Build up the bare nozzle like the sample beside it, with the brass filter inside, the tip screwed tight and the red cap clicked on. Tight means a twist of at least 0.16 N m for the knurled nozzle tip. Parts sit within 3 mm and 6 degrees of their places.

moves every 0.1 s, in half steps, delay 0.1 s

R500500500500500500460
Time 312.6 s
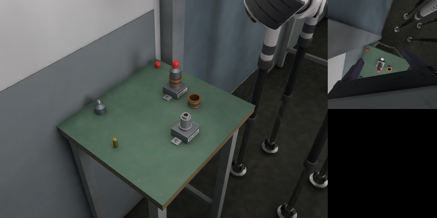C544 R530606491500599517599502489110e554571397

R491508489500500500460
R479518468500498500460
R465530445499488501460
R453538431494472503460
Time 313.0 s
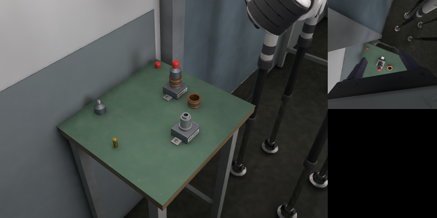C544 R527608487500599517600502491083e555573396

R446544421492458506460
R445544417492448506500
R443544415492442509500
R442544414493438510500
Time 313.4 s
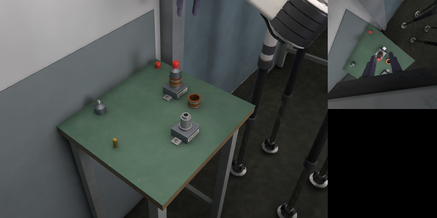C544 R516618470492599511597505523036e565576389

R442544414494434514500
R442542414496432516500
R442542417499430518500
R442542417500428520500
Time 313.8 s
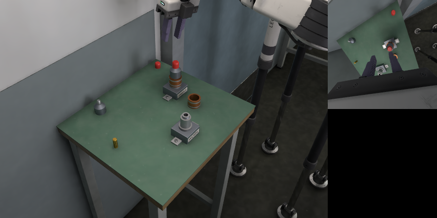C544 R504627452480598500575515565036e575576385

R440542415503428523500e523516489
R442540414506430525500e520526489
R443542415507432527500e516528490
R442542414509434528500e508536491
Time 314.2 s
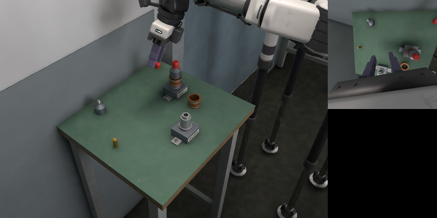C544 R492636434468594489529521593036e580579383

R442542417511436528500
R442542417513440530500
R445542417511446528500
R445544417513450527500
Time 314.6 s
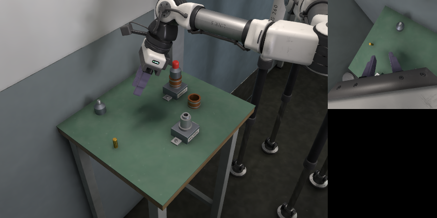C544 R480645416457588479482514597036e582588381

R445544420511458525500
R446546421510466521500
R455544432506478514500
R465540451
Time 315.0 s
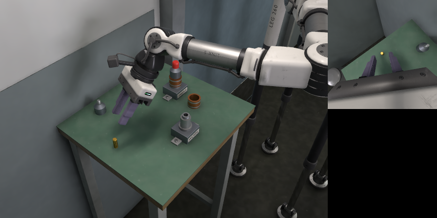C544 R469655399450582473453501588036e581600380

R477532472
R490524490
R499516499
R500508500
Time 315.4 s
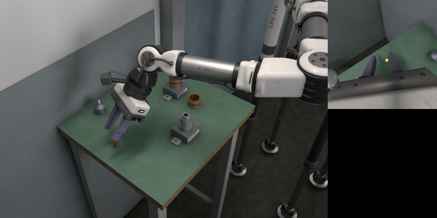C544 R465662394450582472452500588036e580605381

R500504500
hold
R500502500
hold
hold
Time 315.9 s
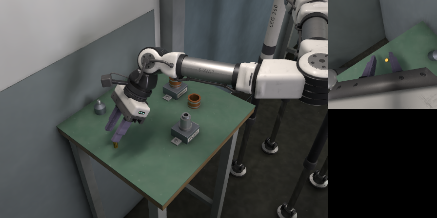C544 R465663394449582472452500588036e580606381

R499502501
R497520508501500501500
R499538516
R499540513
R497528506
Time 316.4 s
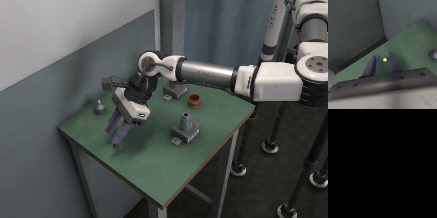C544 R465667396449582473452499588036e579609381

R500514503
R500504500
R501500499
R500500500500500500464
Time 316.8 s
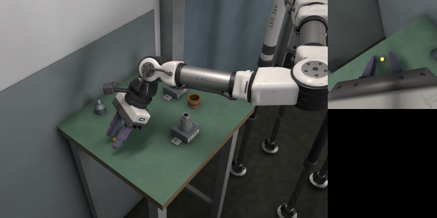C544 R465671397449581473452499588036e579611382

R500500500
hold
hold
hold
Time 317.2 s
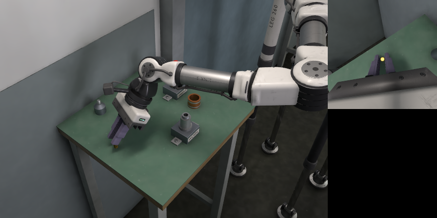C544 R465671397449581473452499588011e579611382

hold
hold
hold
R517480503
R535460507
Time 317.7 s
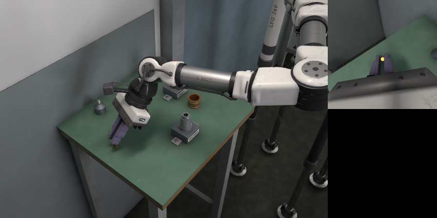C544 R465670397449582473452499588011e579611382

R559448511500498500500
R578448515
R588448517e574464489
R592452518500498497500e574460491
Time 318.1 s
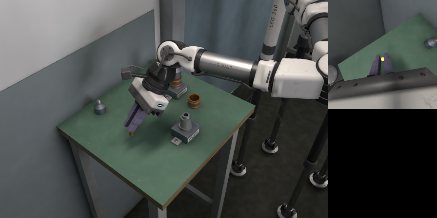C544 R479659399449581472451499587011e589606379

R595456518500496497500
R598458518
R598462518500498500500
R595468518500498500500
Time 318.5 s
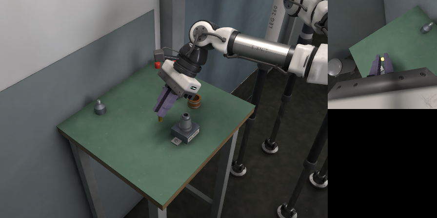C544 R499650403450581471450500586011e606599378

R578482515
R558496513
R533508507
R513514501
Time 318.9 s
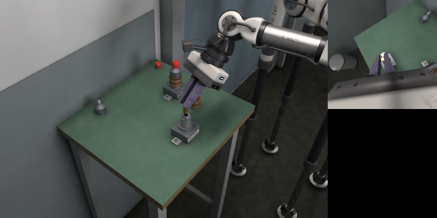C544 R514647406450581470449500586011e622597381

R501514499
R499508499
R500504500
R500502500
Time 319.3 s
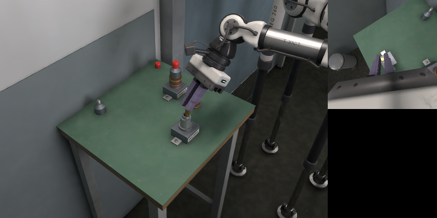C544 R514649406450581470449500586011e623598381

hold
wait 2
R499502504
R497502508
R496502510
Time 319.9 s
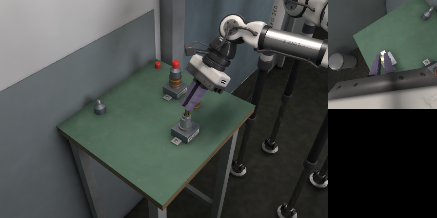C544 R514649407450581470449500586011e623598381

R496502510
R497504508
R500508503
R500510500
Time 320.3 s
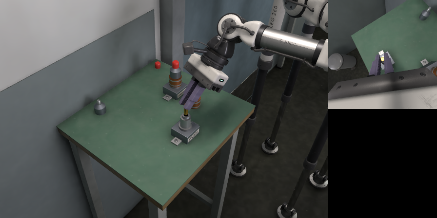C544 R514650409450581470449500586011e621599381

R500510500
R500512500
R500512500
R500512500
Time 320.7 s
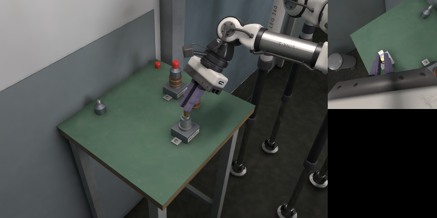C544 R514652409450581470449500586011e621600381

R500510500
R500510500
R500512500
R500512500e494496497
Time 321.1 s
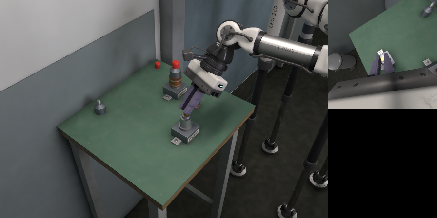C544 R514654409450581470449500586011e621602381

R500510500e496498501
R500510500
R500512500
R500510500
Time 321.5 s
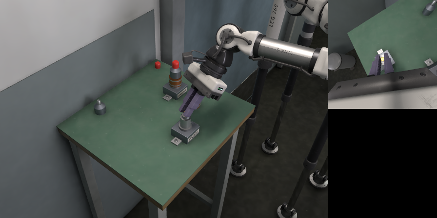C544 R514657409450581470449500586011e621602381

R500500500500500500500
hold
R500502500500500497500
hold
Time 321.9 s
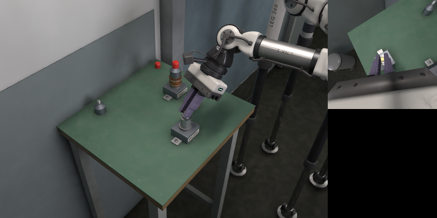C544 R514657409449581470449500586011e621602381

hold
hold
R500502500500500500515
hold
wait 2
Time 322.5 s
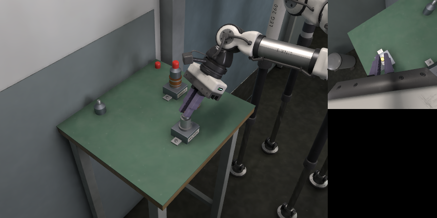C544 R514657409450581470449500586011e621602381

hold
hold
R500498500
R503486511501510496500
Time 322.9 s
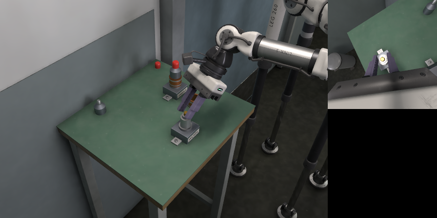C544 R514657409450581470449500586026e620602381

R507470527501524490540
R513474549501548484500
R519492572504574482500
R521508581504590484500
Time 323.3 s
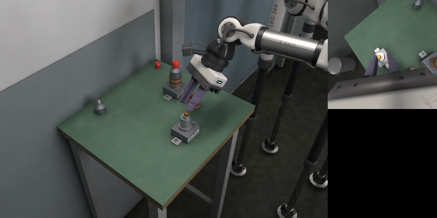C544 R515653414451585480466503594034e622596381

R520518579506594492500
R520528579507594501500
R521534581509594508500
R520538568509574511500
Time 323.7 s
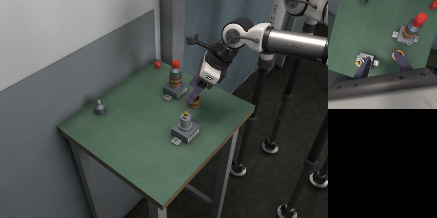C544 R519656431455588515532500595066e626594382

R514540551506546508500
R509534531504522504500
R504526513501508501500
R501518501
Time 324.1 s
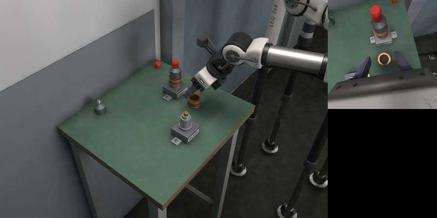C544 R523663443459584536565500576066e627602382

R501510499
hold
R500502500
hold
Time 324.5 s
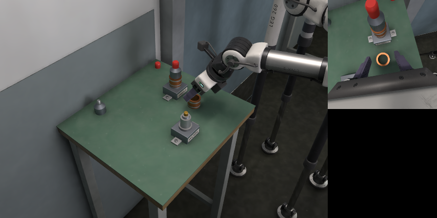C544 R523666443459584536565500576066e627604382

hold
R499522499
R500542497
R500540497
R500528497
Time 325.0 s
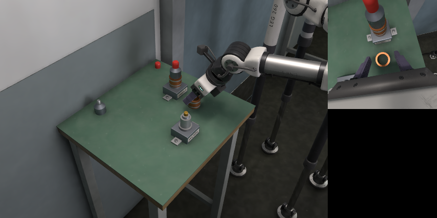C544 R523671443459584536565500576066e627606382

R500514500
hold
R500500500
R500500500499500501460
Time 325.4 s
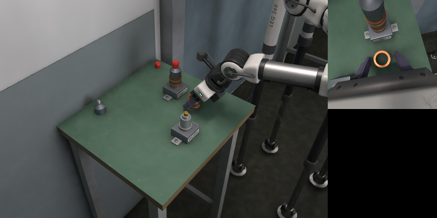C544 R523674443459584536565500576066e627608383

R500500500500500500460
R500500500500500500460
hold
R500500500500500500460
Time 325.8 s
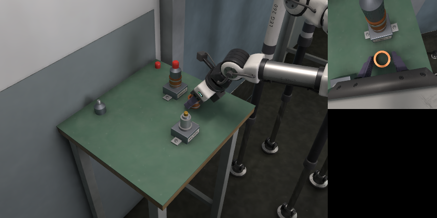C544 R523674443459584536565500576045e627608383

R500500500500500500460
hold
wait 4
R497476492
R493452479500496500500
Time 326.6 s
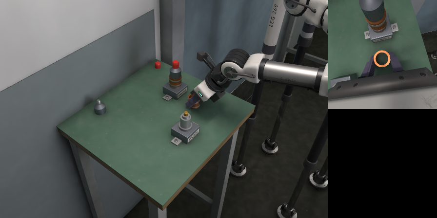C544 R523674443459584536565500576039e627608383

R490434462499476493500
R486428446496452487500
R483432441494428486500e486440497
R483442438494414489500
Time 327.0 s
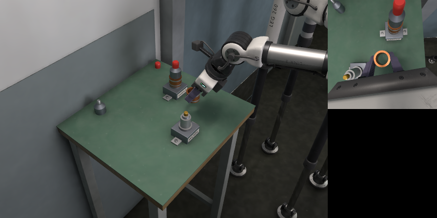C544 R520660433457587523545498589039e627599382

R484448436493408496500
R483452435494406503500
R481460428496406513500
R480472424496412518500
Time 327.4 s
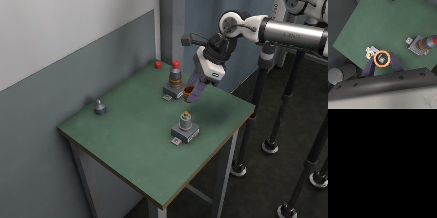C544 R517650419455589489479501598039e622589382

R484504442496438516500
R491532466497468508500
R497536486499488504500
R500524497
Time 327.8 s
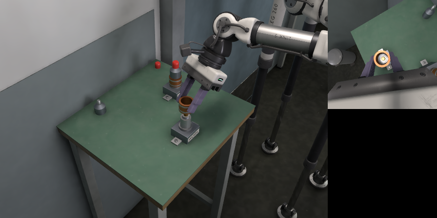C544 R514652408455584470444500583039e617591380

R501514501
R500508500500500500500
R500506500
hold
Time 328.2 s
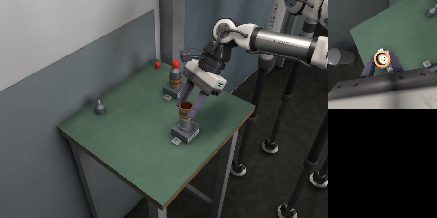C544 R514654408455584469443499582039e617594380

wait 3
R500500500
R501502501
R501506501
R500508500
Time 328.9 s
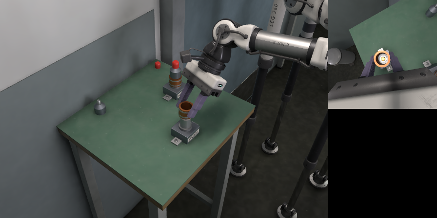C544 R514655409455584469443499582039e617594380

R500510500
R500510500
R500510500
R500510500
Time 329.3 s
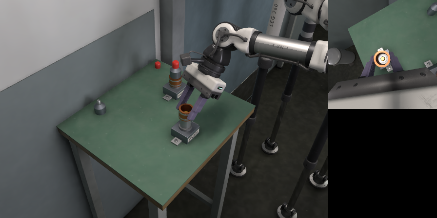C544 R514657409455584469443499582039e617595380

R500510500
R500510500
R501510499
R501510499
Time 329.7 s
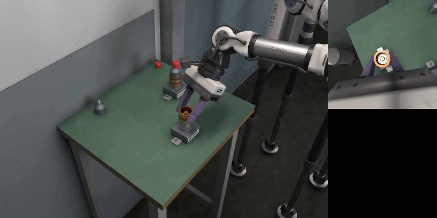C544 R514659409455584469443499582039e617597380

R500510500
R500512500
R500512500
R500510500
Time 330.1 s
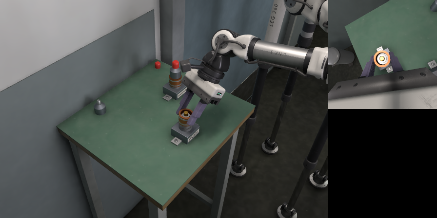C544 R514662409455584469443499582039e617598380

R500510500
R500510500
R500510500
R500510500
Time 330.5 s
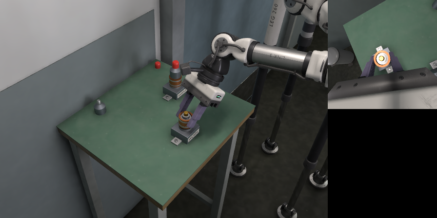C544 R514664409455584469443499582039e617600380

R500510500
R500510500
R501510501
hold
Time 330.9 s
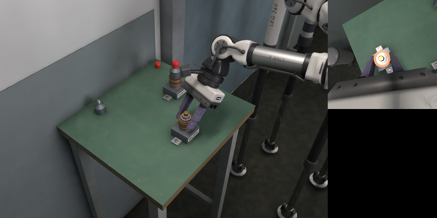C544 R514665409454583469443499582039e617601380

hold
R500500500500500500500
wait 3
R499502499500500500516
hold
hold
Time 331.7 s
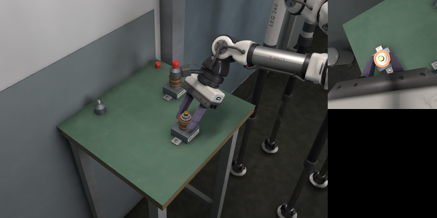C544 R514665409454583469443499582039e617601380

hold
hold
hold
R501498501
R500478503503496497500
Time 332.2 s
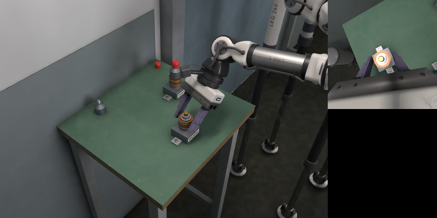C544 R514666408454583469443499582055e617602380

R496450504507492499505
R480428509517476500500
R462418516530458501500
R436428527540442500500
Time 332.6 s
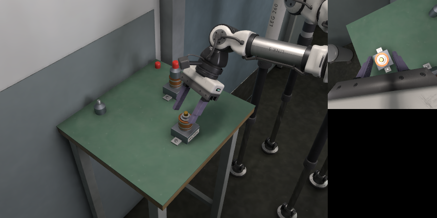C544 R512656409457585470436495577055e614598379

R418450534542432500500
R405474538542424497500
R401494540542418494500e359506520
R400510541540414491500
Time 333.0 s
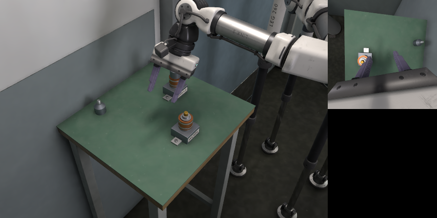C544 R496645415470593480409478534060e589599379

R401522540534412489500
R403530538527414487500
R404536537524418487500
R408542536518426487500
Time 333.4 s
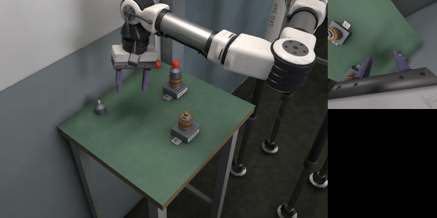C544 R475649424489599491406487467060e561602388

R412546534514436486500
R424548528508456491500
R442546519503480497500
R466536509
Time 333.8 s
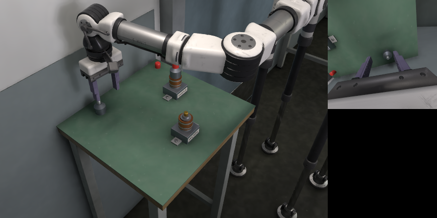C544 R456659431501600500430501428060e541606401

R487526501
R497516497
R500508497
R500504497
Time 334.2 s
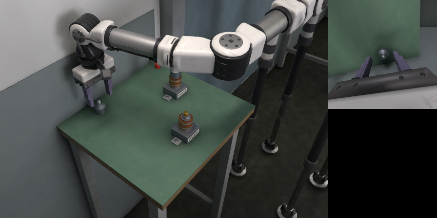C544 R452665432501600500432501427060e537608405

hold
R500502500
hold
hold
R497518503
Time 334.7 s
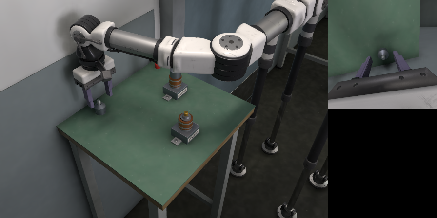C544 R452665432501600500432501427060e538609405

R496538504
R496548504500498503500
R494544503
R497534500
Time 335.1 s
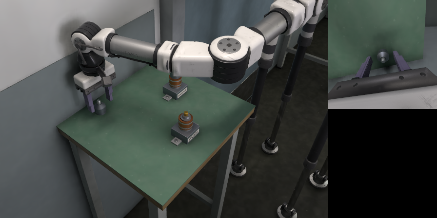C544 R451672433500600500432500427060e537612406

R499524501
R500512500
hold
hold
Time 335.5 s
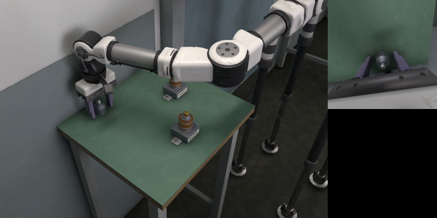C544 R451677433500600500432500426060e537614406

R500500500500500500460
R500500500500500500460
R500500500500500500460
hold
R500500500500500500460
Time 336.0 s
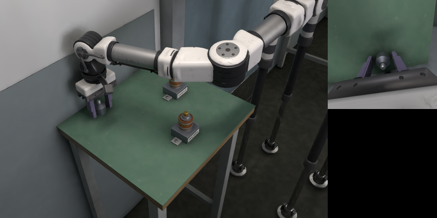C544 R451677433500600500432500426045e537614406

R500500500500500500490
R500500500500500500490
R500500500500500500490
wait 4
R516482496
R534466489
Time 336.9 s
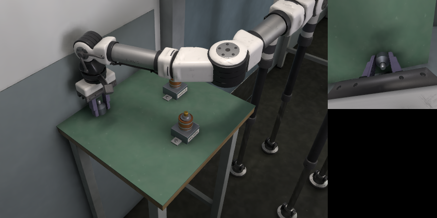C544 R451677433500600500432500426035e537614406

R557454477
R573452472
R581454467
R585458466500498497500e572492450
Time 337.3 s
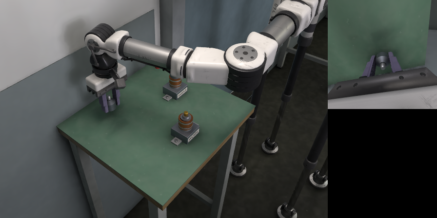C544 R462669429499600500432499426035e547611397

R588460466e578494453
R590462466501498499500e579492457
R590464466e585490460
R590466466e583496467
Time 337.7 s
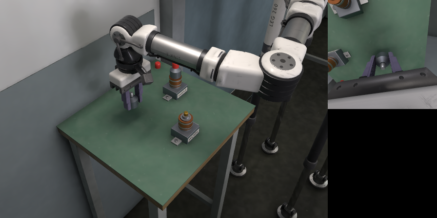C544 R480660422499600500433500425035e564609387

R590468466500498497500e585494472
R589470464e586488476
R589472464e593460477
R586474464500498500500e596458483
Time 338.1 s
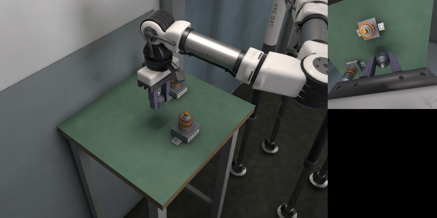C544 R499653415500600500434500425035e582608381

R573486472e583478490
R554498480e557498497
R530510487
R510512496
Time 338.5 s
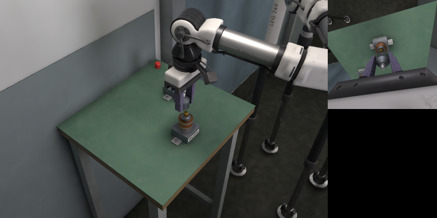C544 R515650409499600500435500424035e599603378

R501512501
R500508500
hold
hold
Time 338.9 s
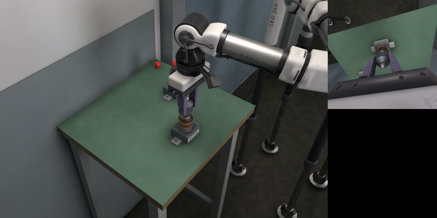C544 R516653409500600500435500424035e601604378

hold
hold
R500500500
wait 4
R500502500
R501504499
R501508499
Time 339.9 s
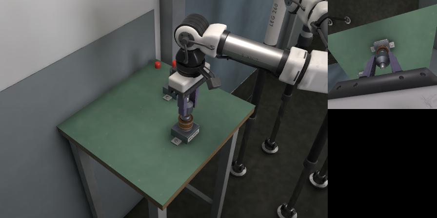C544 R516653408500600500435500424035e601604378

R500508500
R500508500
R499508499
R500510500
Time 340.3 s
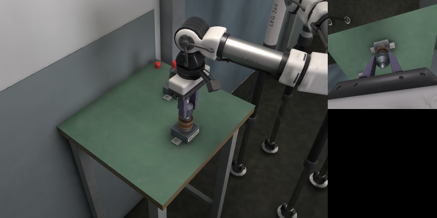C544 R516655408500600500435500424035e601605379

R500510500
R500508500
R500508500
R500508500
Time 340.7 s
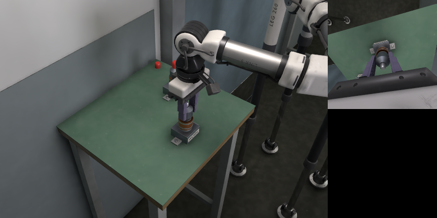C544 R516657408500600500435500424035e601606379

R501506499
hold
R500500500
hold
hold
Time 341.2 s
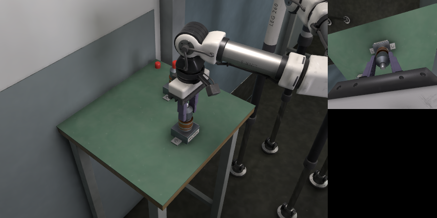C544 R516658408500600500435500424035e601607379

hold
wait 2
R500500497499538499500
R499500496499576499500
R497502497499590499500
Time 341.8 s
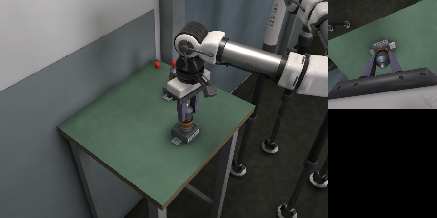C544 R516658408500600500422500438035e601606379

R497502497500590500500
R497502497500592500500
R496502499499592499500
R496500499499590499500e494502500
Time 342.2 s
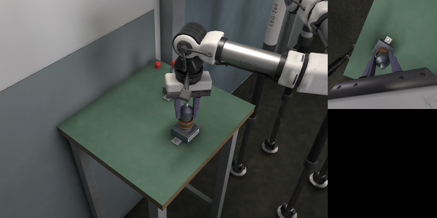C544 R515658408500600501400500500035e601604378

R497500500500590500500
R497500500500592500500
R497500500499592499500
R499500501499592499500
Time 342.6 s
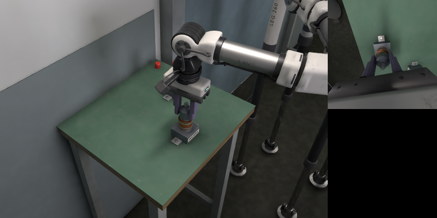C544 R514658408500600500422500562035e600604378

R499500501500592500500
R499502501499592499500
R499502501499592499500e494500500
R500502503499590499500
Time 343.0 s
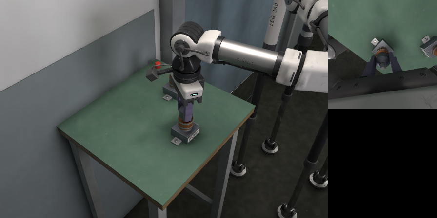C544 R514658409500600500478500598035e599603378

R500502503499590499500
R501502501499592499500
R501502501499592501500
R501500501499592501500
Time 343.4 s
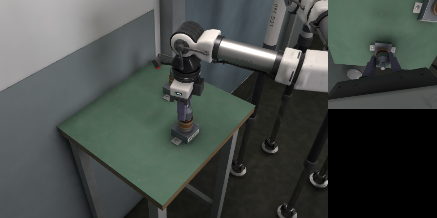C544 R514658410500600501544499590035e599602378

R503500503499592499500
R503502500499592499500e500502500
R503500500497592500500
R503500500499590501500
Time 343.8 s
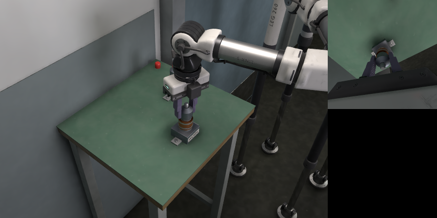C544 R515658410500600501591500542035e599602378

R504500499500590500500
R504500499499592499500
R504500499497592500500
R503500497500592500500e506506500
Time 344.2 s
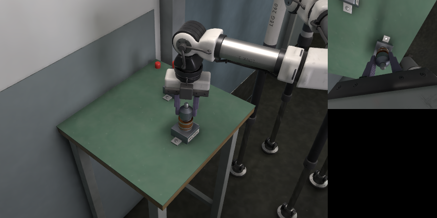C544 R516658410500600500597500477035e600601378

R503500497500592500500
R503500497499592499500
R503500494497590500500
R503500494499590499500
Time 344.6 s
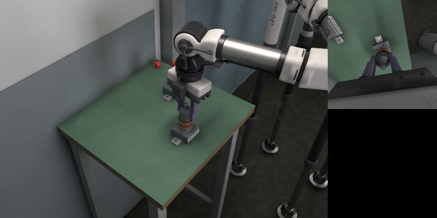C544 R516658410500600500561500421035e601601378

R501500496499592499500
R501500496499592499500e500504500
R500502494499586499512
R501502496499554499500
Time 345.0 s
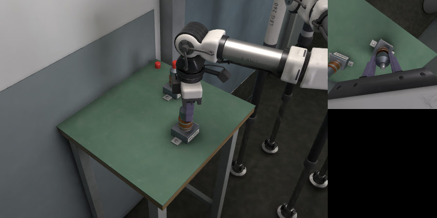C544 R516658409500600501499501400035e602600378

R500502497
hold
hold
hold
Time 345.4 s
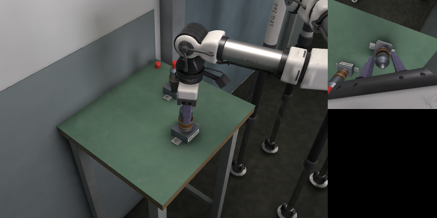C544 R516659409500600500483500401047e601601378

R500500500500492500500
R499500501500454500500
R497500500500412500500
R496500501499392501500
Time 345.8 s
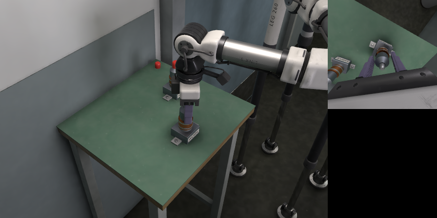C544 R516659409500600500506500400047e601600378

R496500501500388503500
R496500501501388501500e497506500
R497500500501386501500
R497500500500386500500
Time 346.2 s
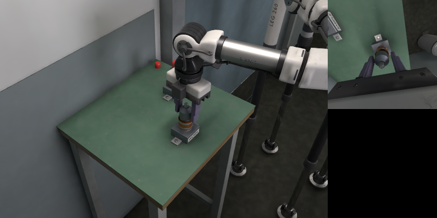C544 R515659409500600500577500437047e601600378

R500498500500388500500e500506500
R500500500501388501500
R500500500501386501500
R500502500500386500500
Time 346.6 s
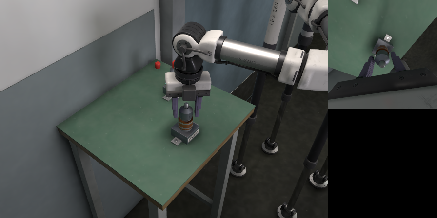C544 R515658409500600500599500515047e600601378

R500500500500388500500
R500500500500388500500
R500500500501386501500e503510500
R500500500500386500500
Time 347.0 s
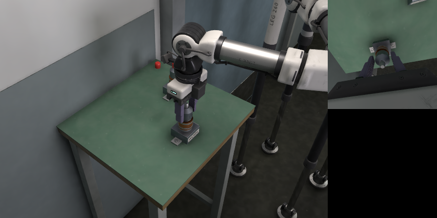C544 R515658409500600500555500583047e600602378

R500500500500394500500
R500498500499434501500
R500500500499476501500
hold
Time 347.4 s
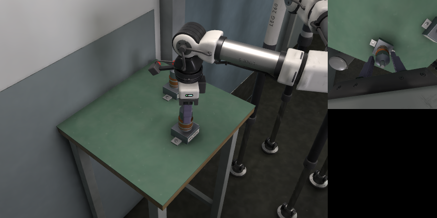C544 R515658409500600500498500600047e600602378

R500502500500500500460
R500500500500500500460
R500500500500500500460
hold
R500500500500502500461
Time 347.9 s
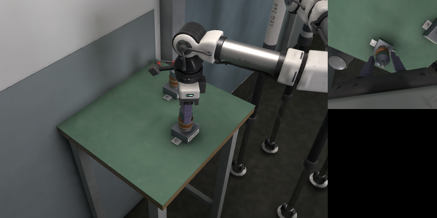C544 R515658409500600500497500600039e600602378

R499500499500500500500
R500500500500508500500
R500500500500546500500
R499500499500588500500e500500500
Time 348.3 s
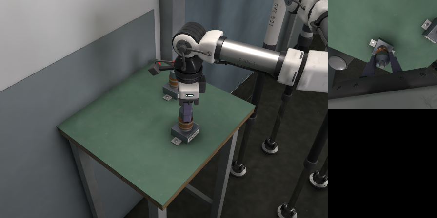C544 R515658409500600500500500600036e600602378

R500500497499608499500
R500500497499612499500
R500500500499614499500
R500500500499614499500e500504500
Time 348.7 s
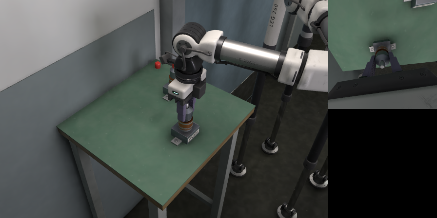C544 R515659409500600500566500575036e600602378

R500500500499614499500
R500500500499612499500
R500500500499612499500
R501500499499614499500
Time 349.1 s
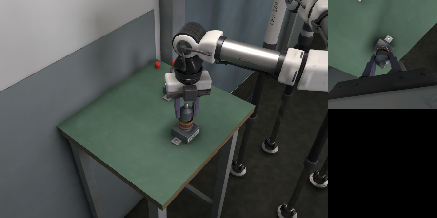C544 R515659409500600500600500502036e600601378

R501500499499614499500e500502500
R501500499499612499500
R500500500499612499500
R500500500499614499500
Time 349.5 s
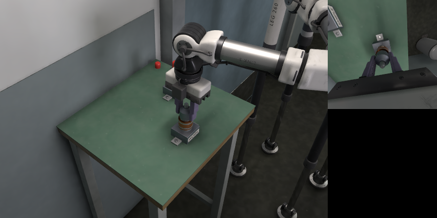C544 R515659409499600500568501427036e601601378

R501500499499614499500
R501500499499606499500e497498500
R501500499499566499500
R501500499499524499500
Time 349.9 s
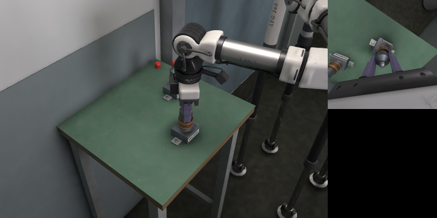C544 R515659409500600501494501400036e601600378

R501500499497504500500
hold
hold
R501500499499500499511
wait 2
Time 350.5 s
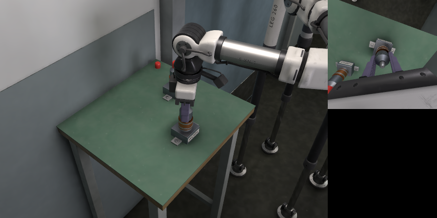C544 R515659409500600501482501402036e600600378

hold
hold
hold
R497500500499492501500
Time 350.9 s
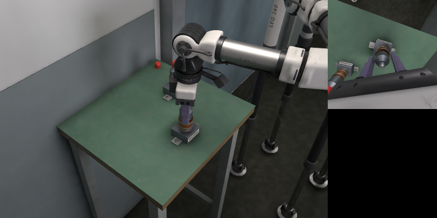C544 R516659409500600500483500402047e600600378

R497500500500454500500
R500500500500414500500
R500500500500394500500
R500500500501390501500
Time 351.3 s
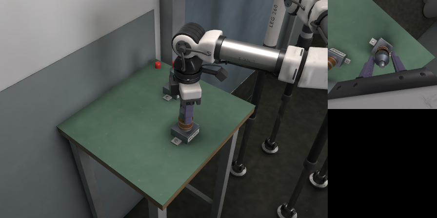C544 R515659409500600500524500403047e600600378

R500500500501390501500e504504499
R500500500500392500500
R500500500500392500500
R500500500500390500500e501504499
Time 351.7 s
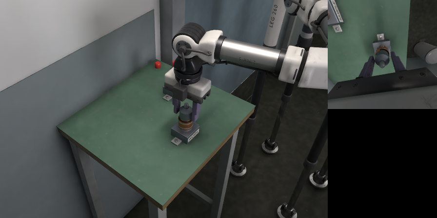C544 R515659409500600500587500450047e600600378

R500500500500390500500
R500500500501390501500
R500500500500390503500
R500500500500390500500e501504499
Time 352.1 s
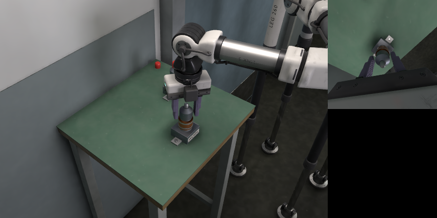C544 R515659409500600500596500529047e600600378

R500500500500390500500
R500500500500390500500
R500500500500392500500
R500500500501392501500
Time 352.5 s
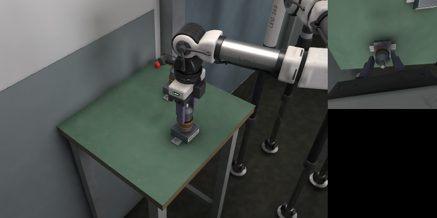C544 R515659409500600500545500589047e600600378

R500500500500390503500
R500500500500390500500
R500500500500390500500
R500500500500390500500
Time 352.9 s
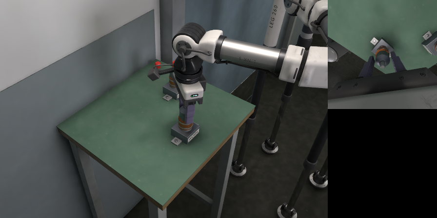C544 R515659409500600500466500594047e600599378

R500500500500390500500
R500500500500390500500
R500500500501390501500
R501500501500398503500e503528497
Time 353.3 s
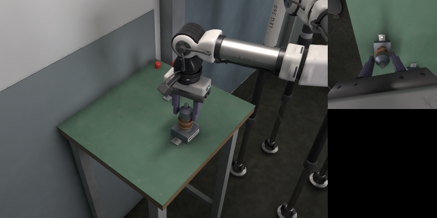C544 R515659409500600500408500540047e600598378

R501500501500436500500
R500500500500476500500
hold
R500500500500500500460
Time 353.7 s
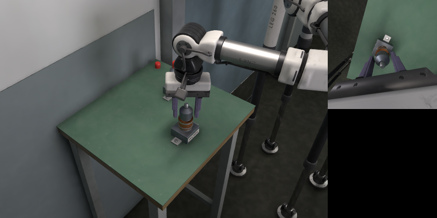C544 R515659409500600500400500502047e600601378

R500502500500502500460
R500502500500502500460
R500500500
hold
R500500500500500500463
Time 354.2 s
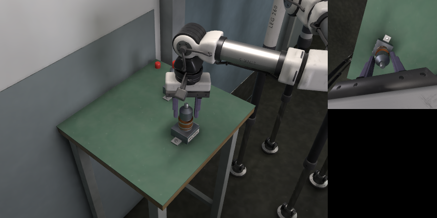C544 R515659409500600500400500503037e600602378

R500500500500506500500
R500500500499544499500
R500500500499586499500
R500500500500606500500
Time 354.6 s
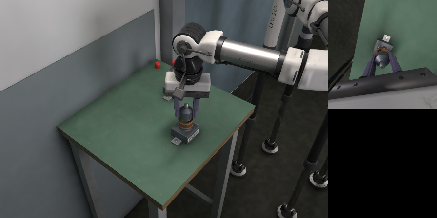C544 R515659409500600500401500516035e600601378

R500500500499610499500
R501500499499610499500e499504501
R501500499499610499500
R501500499499610499500
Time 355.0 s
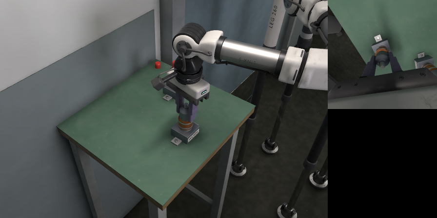C544 R515659409500600500442500582035e600601378

R501500499499610499500
R501500499499608499500
R501500499499608499500
R501500499499610499500
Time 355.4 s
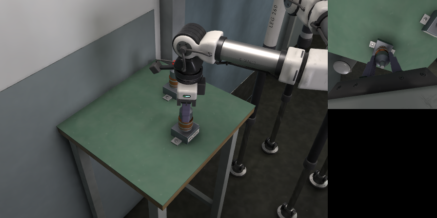C544 R515659409499600501519499598035e600601378

R501500499497610500500e499500499
R500500497497610500500
R500500497497610500500
R500500497497610500500
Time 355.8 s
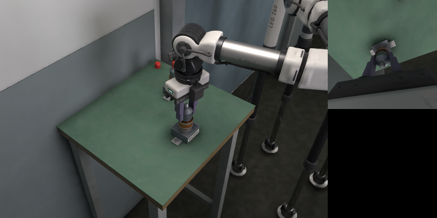C544 R515659409500600501584500554035e600601378

R500500497497610500500
R500500497497610500500e501500499
R500500497497610500500
R500500497497610500500
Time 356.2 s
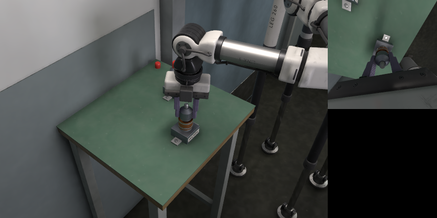C544 R515659409500600501597500476035e600600378

R500500497499610499500
R500500497499608499500e499502499
R500500497499608499500
R500500497499610499500
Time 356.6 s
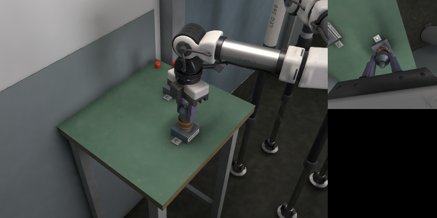C544 R515659409500600501550501413035e600600378

R499500499497602500500
R499500499497564500500
R499500499497524500500
hold
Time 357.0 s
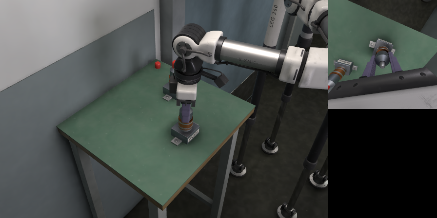C544 R515659409500600501485501401035e600600378

hold
R499500499499500501512
hold
hold
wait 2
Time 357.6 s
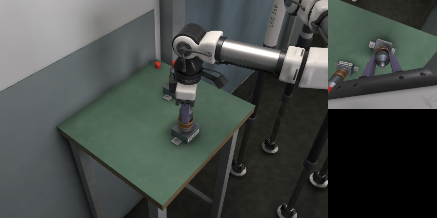C544 R515659409500600501483501401043e600600378

hold
R500500500500494500500
R500500500500458500500
R500500500500418500500e501502499
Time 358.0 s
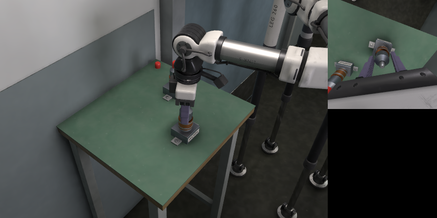C544 R515659409500600500485500401047e600600378

R500500500500398500500
R500500500500394500500
R500500500501394501500e500504500
R500500500501394501500
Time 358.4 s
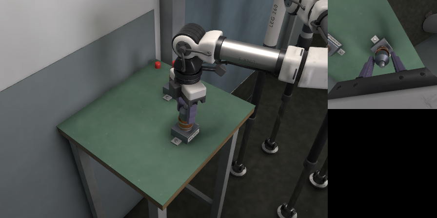C544 R515659409500600500550500413047e600599378

R501500501501394501500
R500500500500394500500e499502499
R500500500500394500500
R500500500501394501500
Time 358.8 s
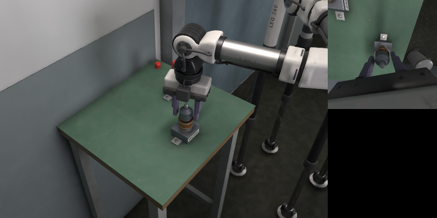C544 R515659409500600500597500474047e600600378

R500500500501396501500
R500500500500396500500e499504499
R500500500500394500500
R500500500501394501500
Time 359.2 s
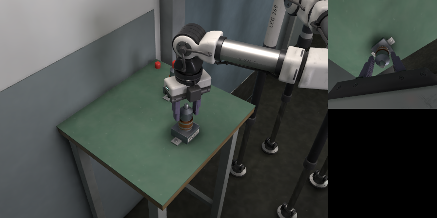C544 R515659409500600500587500549047e600600378

R500498500501394501500
R500500500500394500500
R500500500500394500500
R500500500500394500500
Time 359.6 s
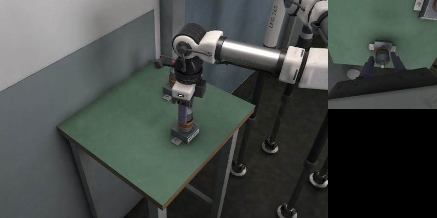C544 R515659409500600500527500596047e600600378

R500500500500394500500
R500500500500396500500
R500500500499396501500
R500500500499394501500
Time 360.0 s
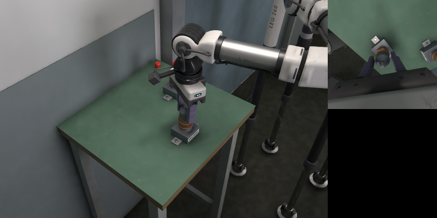C544 R515659409500600500452500588047e600599378

R500500500501394501500
R500500500501394501500
R500500500500394500500
R500500500500402500500
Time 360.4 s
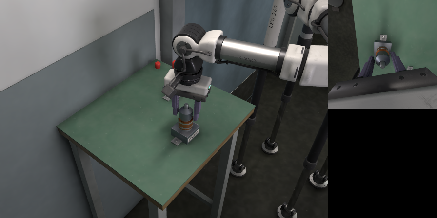C544 R515659409500600500404500528047e600598378

R500500500500438500500
hold
R500500500500496500500
R500500500500500500460
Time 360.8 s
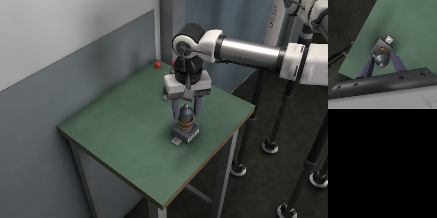C544 R515659409500600500402500481047e600597378

R500500500500500500460
R500500500500500500460
hold
R500500500500502500464
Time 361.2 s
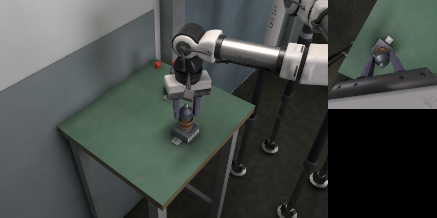C544 R515659409500600500402500481036e600597378

hold
R500500500500508500500
R500500500500544500500
R500500500500586500500
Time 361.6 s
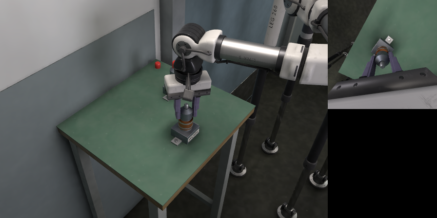C544 R515659409500600500401500484036e600597378

R500500500500608500500
R500500500500612500500
R500500500500610500500
R500500500499610499500
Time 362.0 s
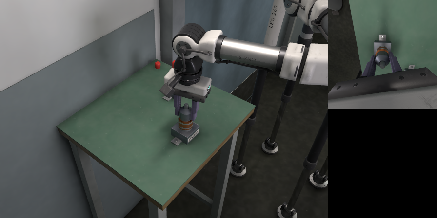C544 R515659409500600500415500552036e600597378

R501500499499612499500
R501500499499612499500
R501500499499610499500
R501500499499610499500
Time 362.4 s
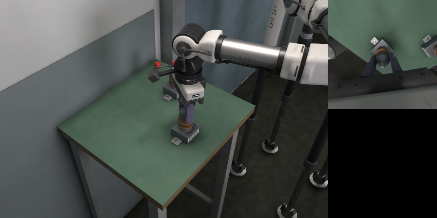C544 R515659409500600501480499598036e600597378

R501500499499612499500
R501500499499612499500
R501500499497612500500e499530499
R501500499497612500500
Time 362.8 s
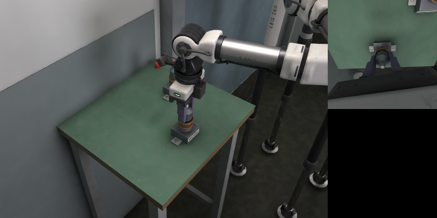C544 R515659409500600501558499582036e600597378

R500500497497610500500
R500500497497610500500
R500500497497612500500
R500500497497612500500
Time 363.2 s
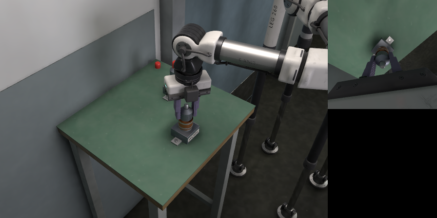C544 R515659409500600501599500514036e600600378

R500500497497610500500e501502499
R500500497499610499500
R500500497499612499500
R500500497499608499500
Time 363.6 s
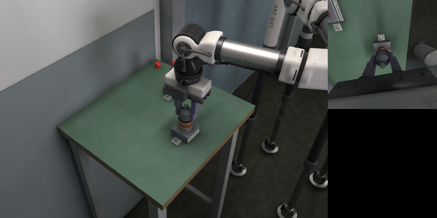C544 R515659409500600501578500437036e600600378

R500500497499592499500
R499500499497574500500
R499500499497554500500
R499500499500536500500
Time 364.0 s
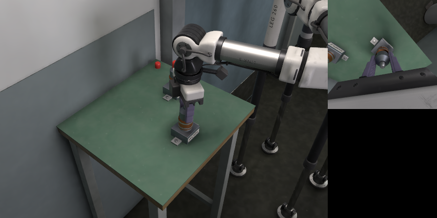C544 R515659409500600501521501402036e600600378

R499500499500520500500
hold
hold
R500500497499500501514
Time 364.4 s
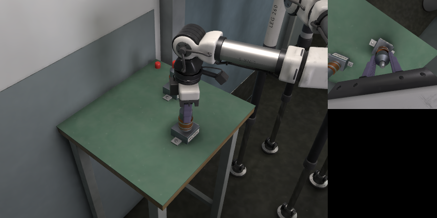C544 R515659409500600501504501400036e600599378

hold
hold
hold
R500500500
hold
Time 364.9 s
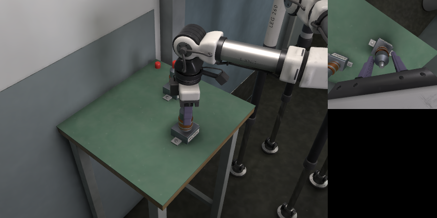C544 R515659409499600500504500400050e601599378

R500496503
R499476504e497496500
R499450510503494500500
R493428527506476503500
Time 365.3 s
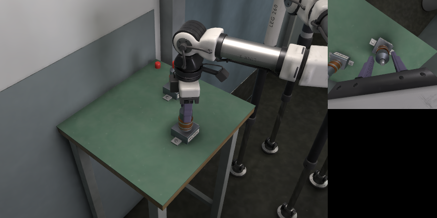C544 R515656409499600500505500400050e600599378

R489418545510458507495
R482424567514446508500
R479440583518438510500
R475458596521432507500
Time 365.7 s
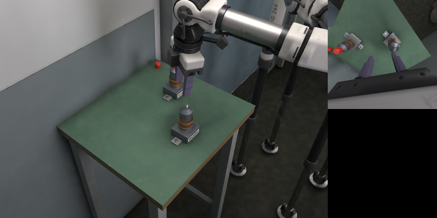C544 R512640420493600507536509407045e598593379

R473472603525428506500
R472484605530424504500
R472494605533420504500
R473506606535420501500
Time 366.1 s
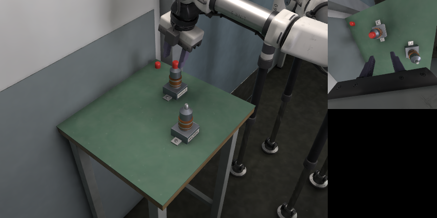C544 R507635442483597518578525442045e591590379

R473514606537422497500
R472522605540424494500
R472530602541426493500
R473538598542430491500
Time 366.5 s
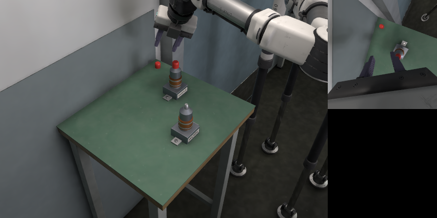C544 R501638464471591530595530501045e581591381

R473544595542434491500
R476554589541440490500
R479564583538446490500
R482574569533456490500
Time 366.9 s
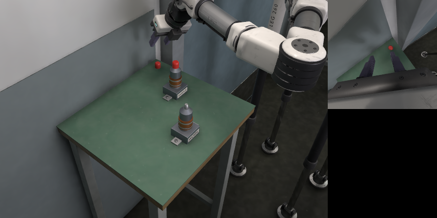C544 R496648484462583540585514551045e569599384

R485582555525466491500
R490576535516480496500
R497564517
R499544504
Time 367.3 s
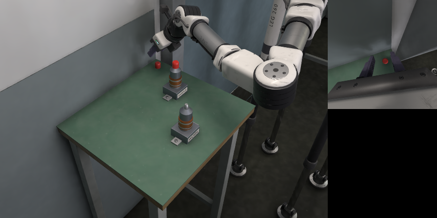C544 R493663494457579545572500569045e562616389

R500526500
R499514499
R499508499
R500504500
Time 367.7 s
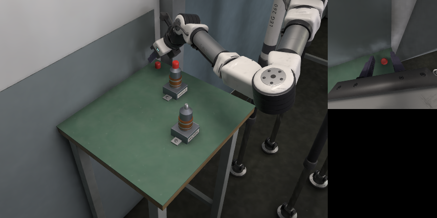C544 R493668495457578545572501569045e562621390

hold
hold
hold
R504518496501500499500
R507532493
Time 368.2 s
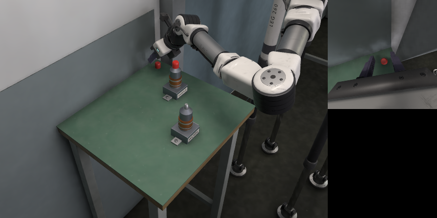C544 R493669495457578545572501569045e562621390

R506530494
R503520497
R501510499
hold
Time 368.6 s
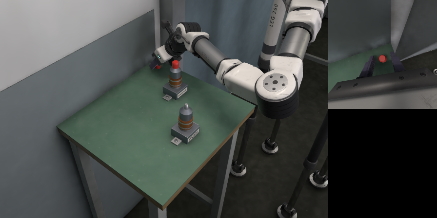C544 R494675494457578545572500569045e565624390

hold
R500500500500500500460
R500500500500500500460
R500500500500500500460
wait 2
R500500500500500500468
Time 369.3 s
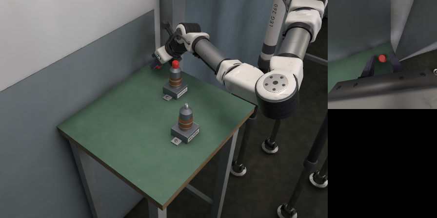C544 R494675494457578545572500569032e565625389

hold
hold
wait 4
R501472496
R503444489
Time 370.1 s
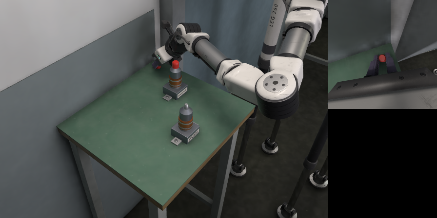C544 R494675494457578545572500569020e565625389

R508422472
R513414453500498500500
R515416436500492497500
R518424425499482496500
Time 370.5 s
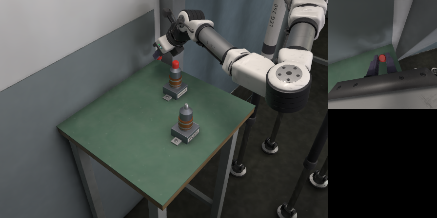C544 R496660488457578545572500570020e570615385

R520432415497472494500
R521440408496466493500
R521448402496460493500
R522452398496456496500
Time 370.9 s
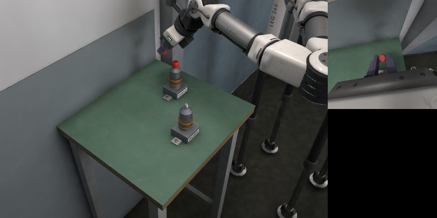C544 R500645470453581535558499582020e585604380

R522458395497454497500
R524462394497452500500
R524470391499452501500
R525476390499454504500
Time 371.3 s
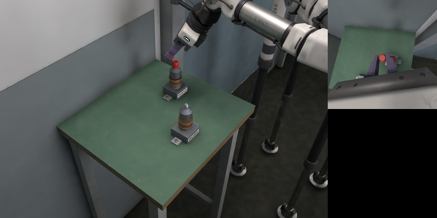C544 R505636448446583516528500596020e603596378

R525484390500458506500
R527494388499460507500
R525512392500466508500
R524530402501474507500
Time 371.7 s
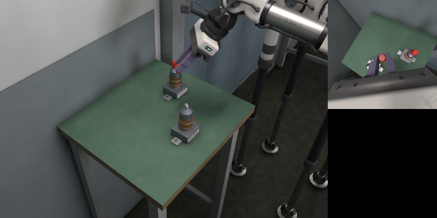C544 R510632425440580497496500600020e623597381

R517544432500484503500
R510550465499494501500
R504542487
R500526497
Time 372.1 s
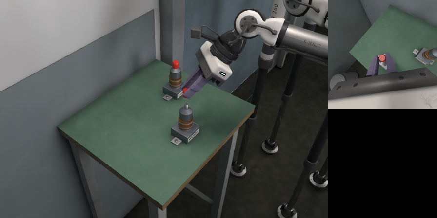C544 R514640410439578490483500599020e634605385

R500514500
R500508500
hold
hold
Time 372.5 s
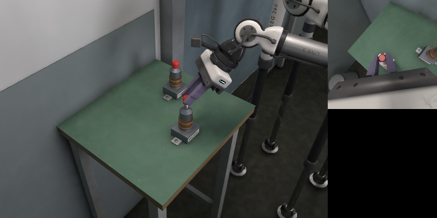C544 R514644409438578490483500599020e635607385

hold
R500502500
R501504501
R500506503
R499508501
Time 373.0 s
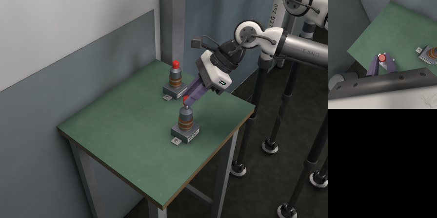C544 R514645409438578490483500599020e635608386

R499510499
R501512499
R500512500
R500512500
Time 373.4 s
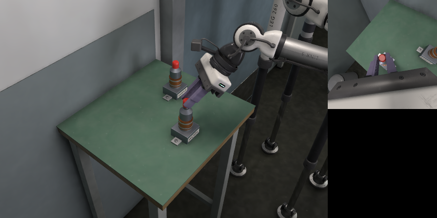C544 R514647409438578490483500599020e635609386

R500510500
R500510500
R501512501
R501514501
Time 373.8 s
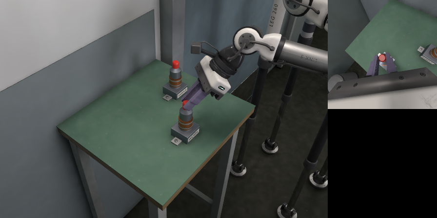C544 R514649409438578490483500599020e635610386

hold
R501508501
R501504501
R501500501
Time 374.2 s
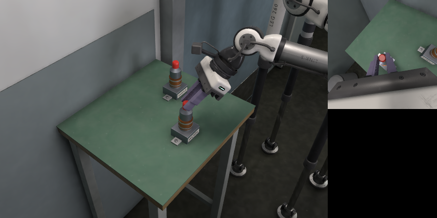C544 R514649409437577490483500599020e636611386

hold
hold
R501498501
R501496501
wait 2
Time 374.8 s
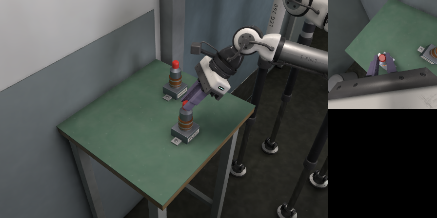C544 R514649409438578490483500599020e635610386

R500500500
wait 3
R500500500500500500515
hold
hold
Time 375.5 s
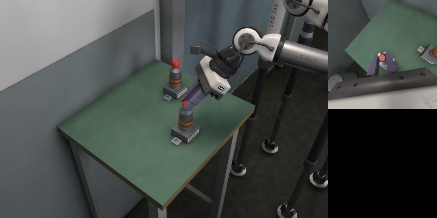C544 R514649409438578490483499599020e635610386

hold
hold
hold
R501490501500500500516
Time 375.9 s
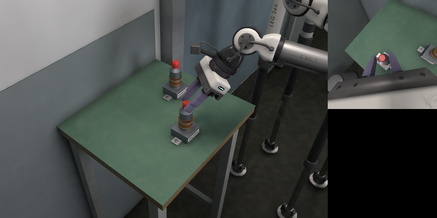C544 R514649409438578490483500599035e635610386

R503468503
R507444501
R513426501
R518418504
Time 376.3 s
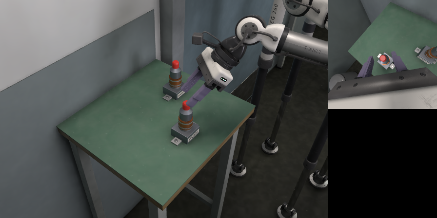C544 R515641410438578490483500599051e635607386

R525420506
R525430506
R521446504
R514464503
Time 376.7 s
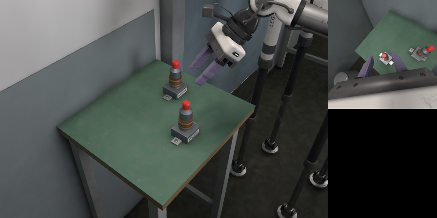C544 R520625411438578489483500599051e639597387

hold
R501496499
hold
R500500500
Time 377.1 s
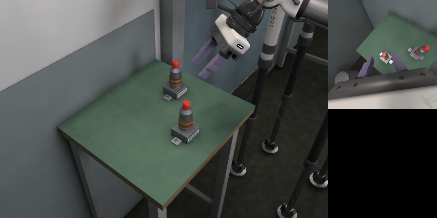C544 R521622411439578490483500599051e641595388

hold
hold
hold
hold
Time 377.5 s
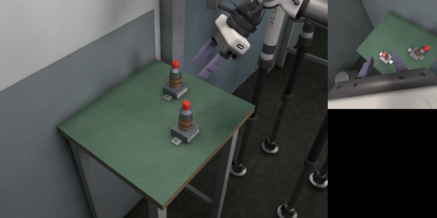C544 R521622411439578490483500599051e641595388

hold
hold
hold
hold
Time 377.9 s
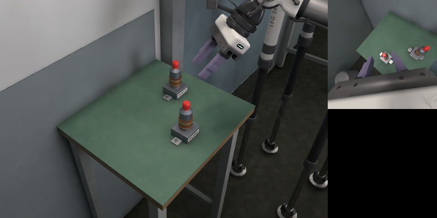C544 R521622411439578490483500599051e641595388

done
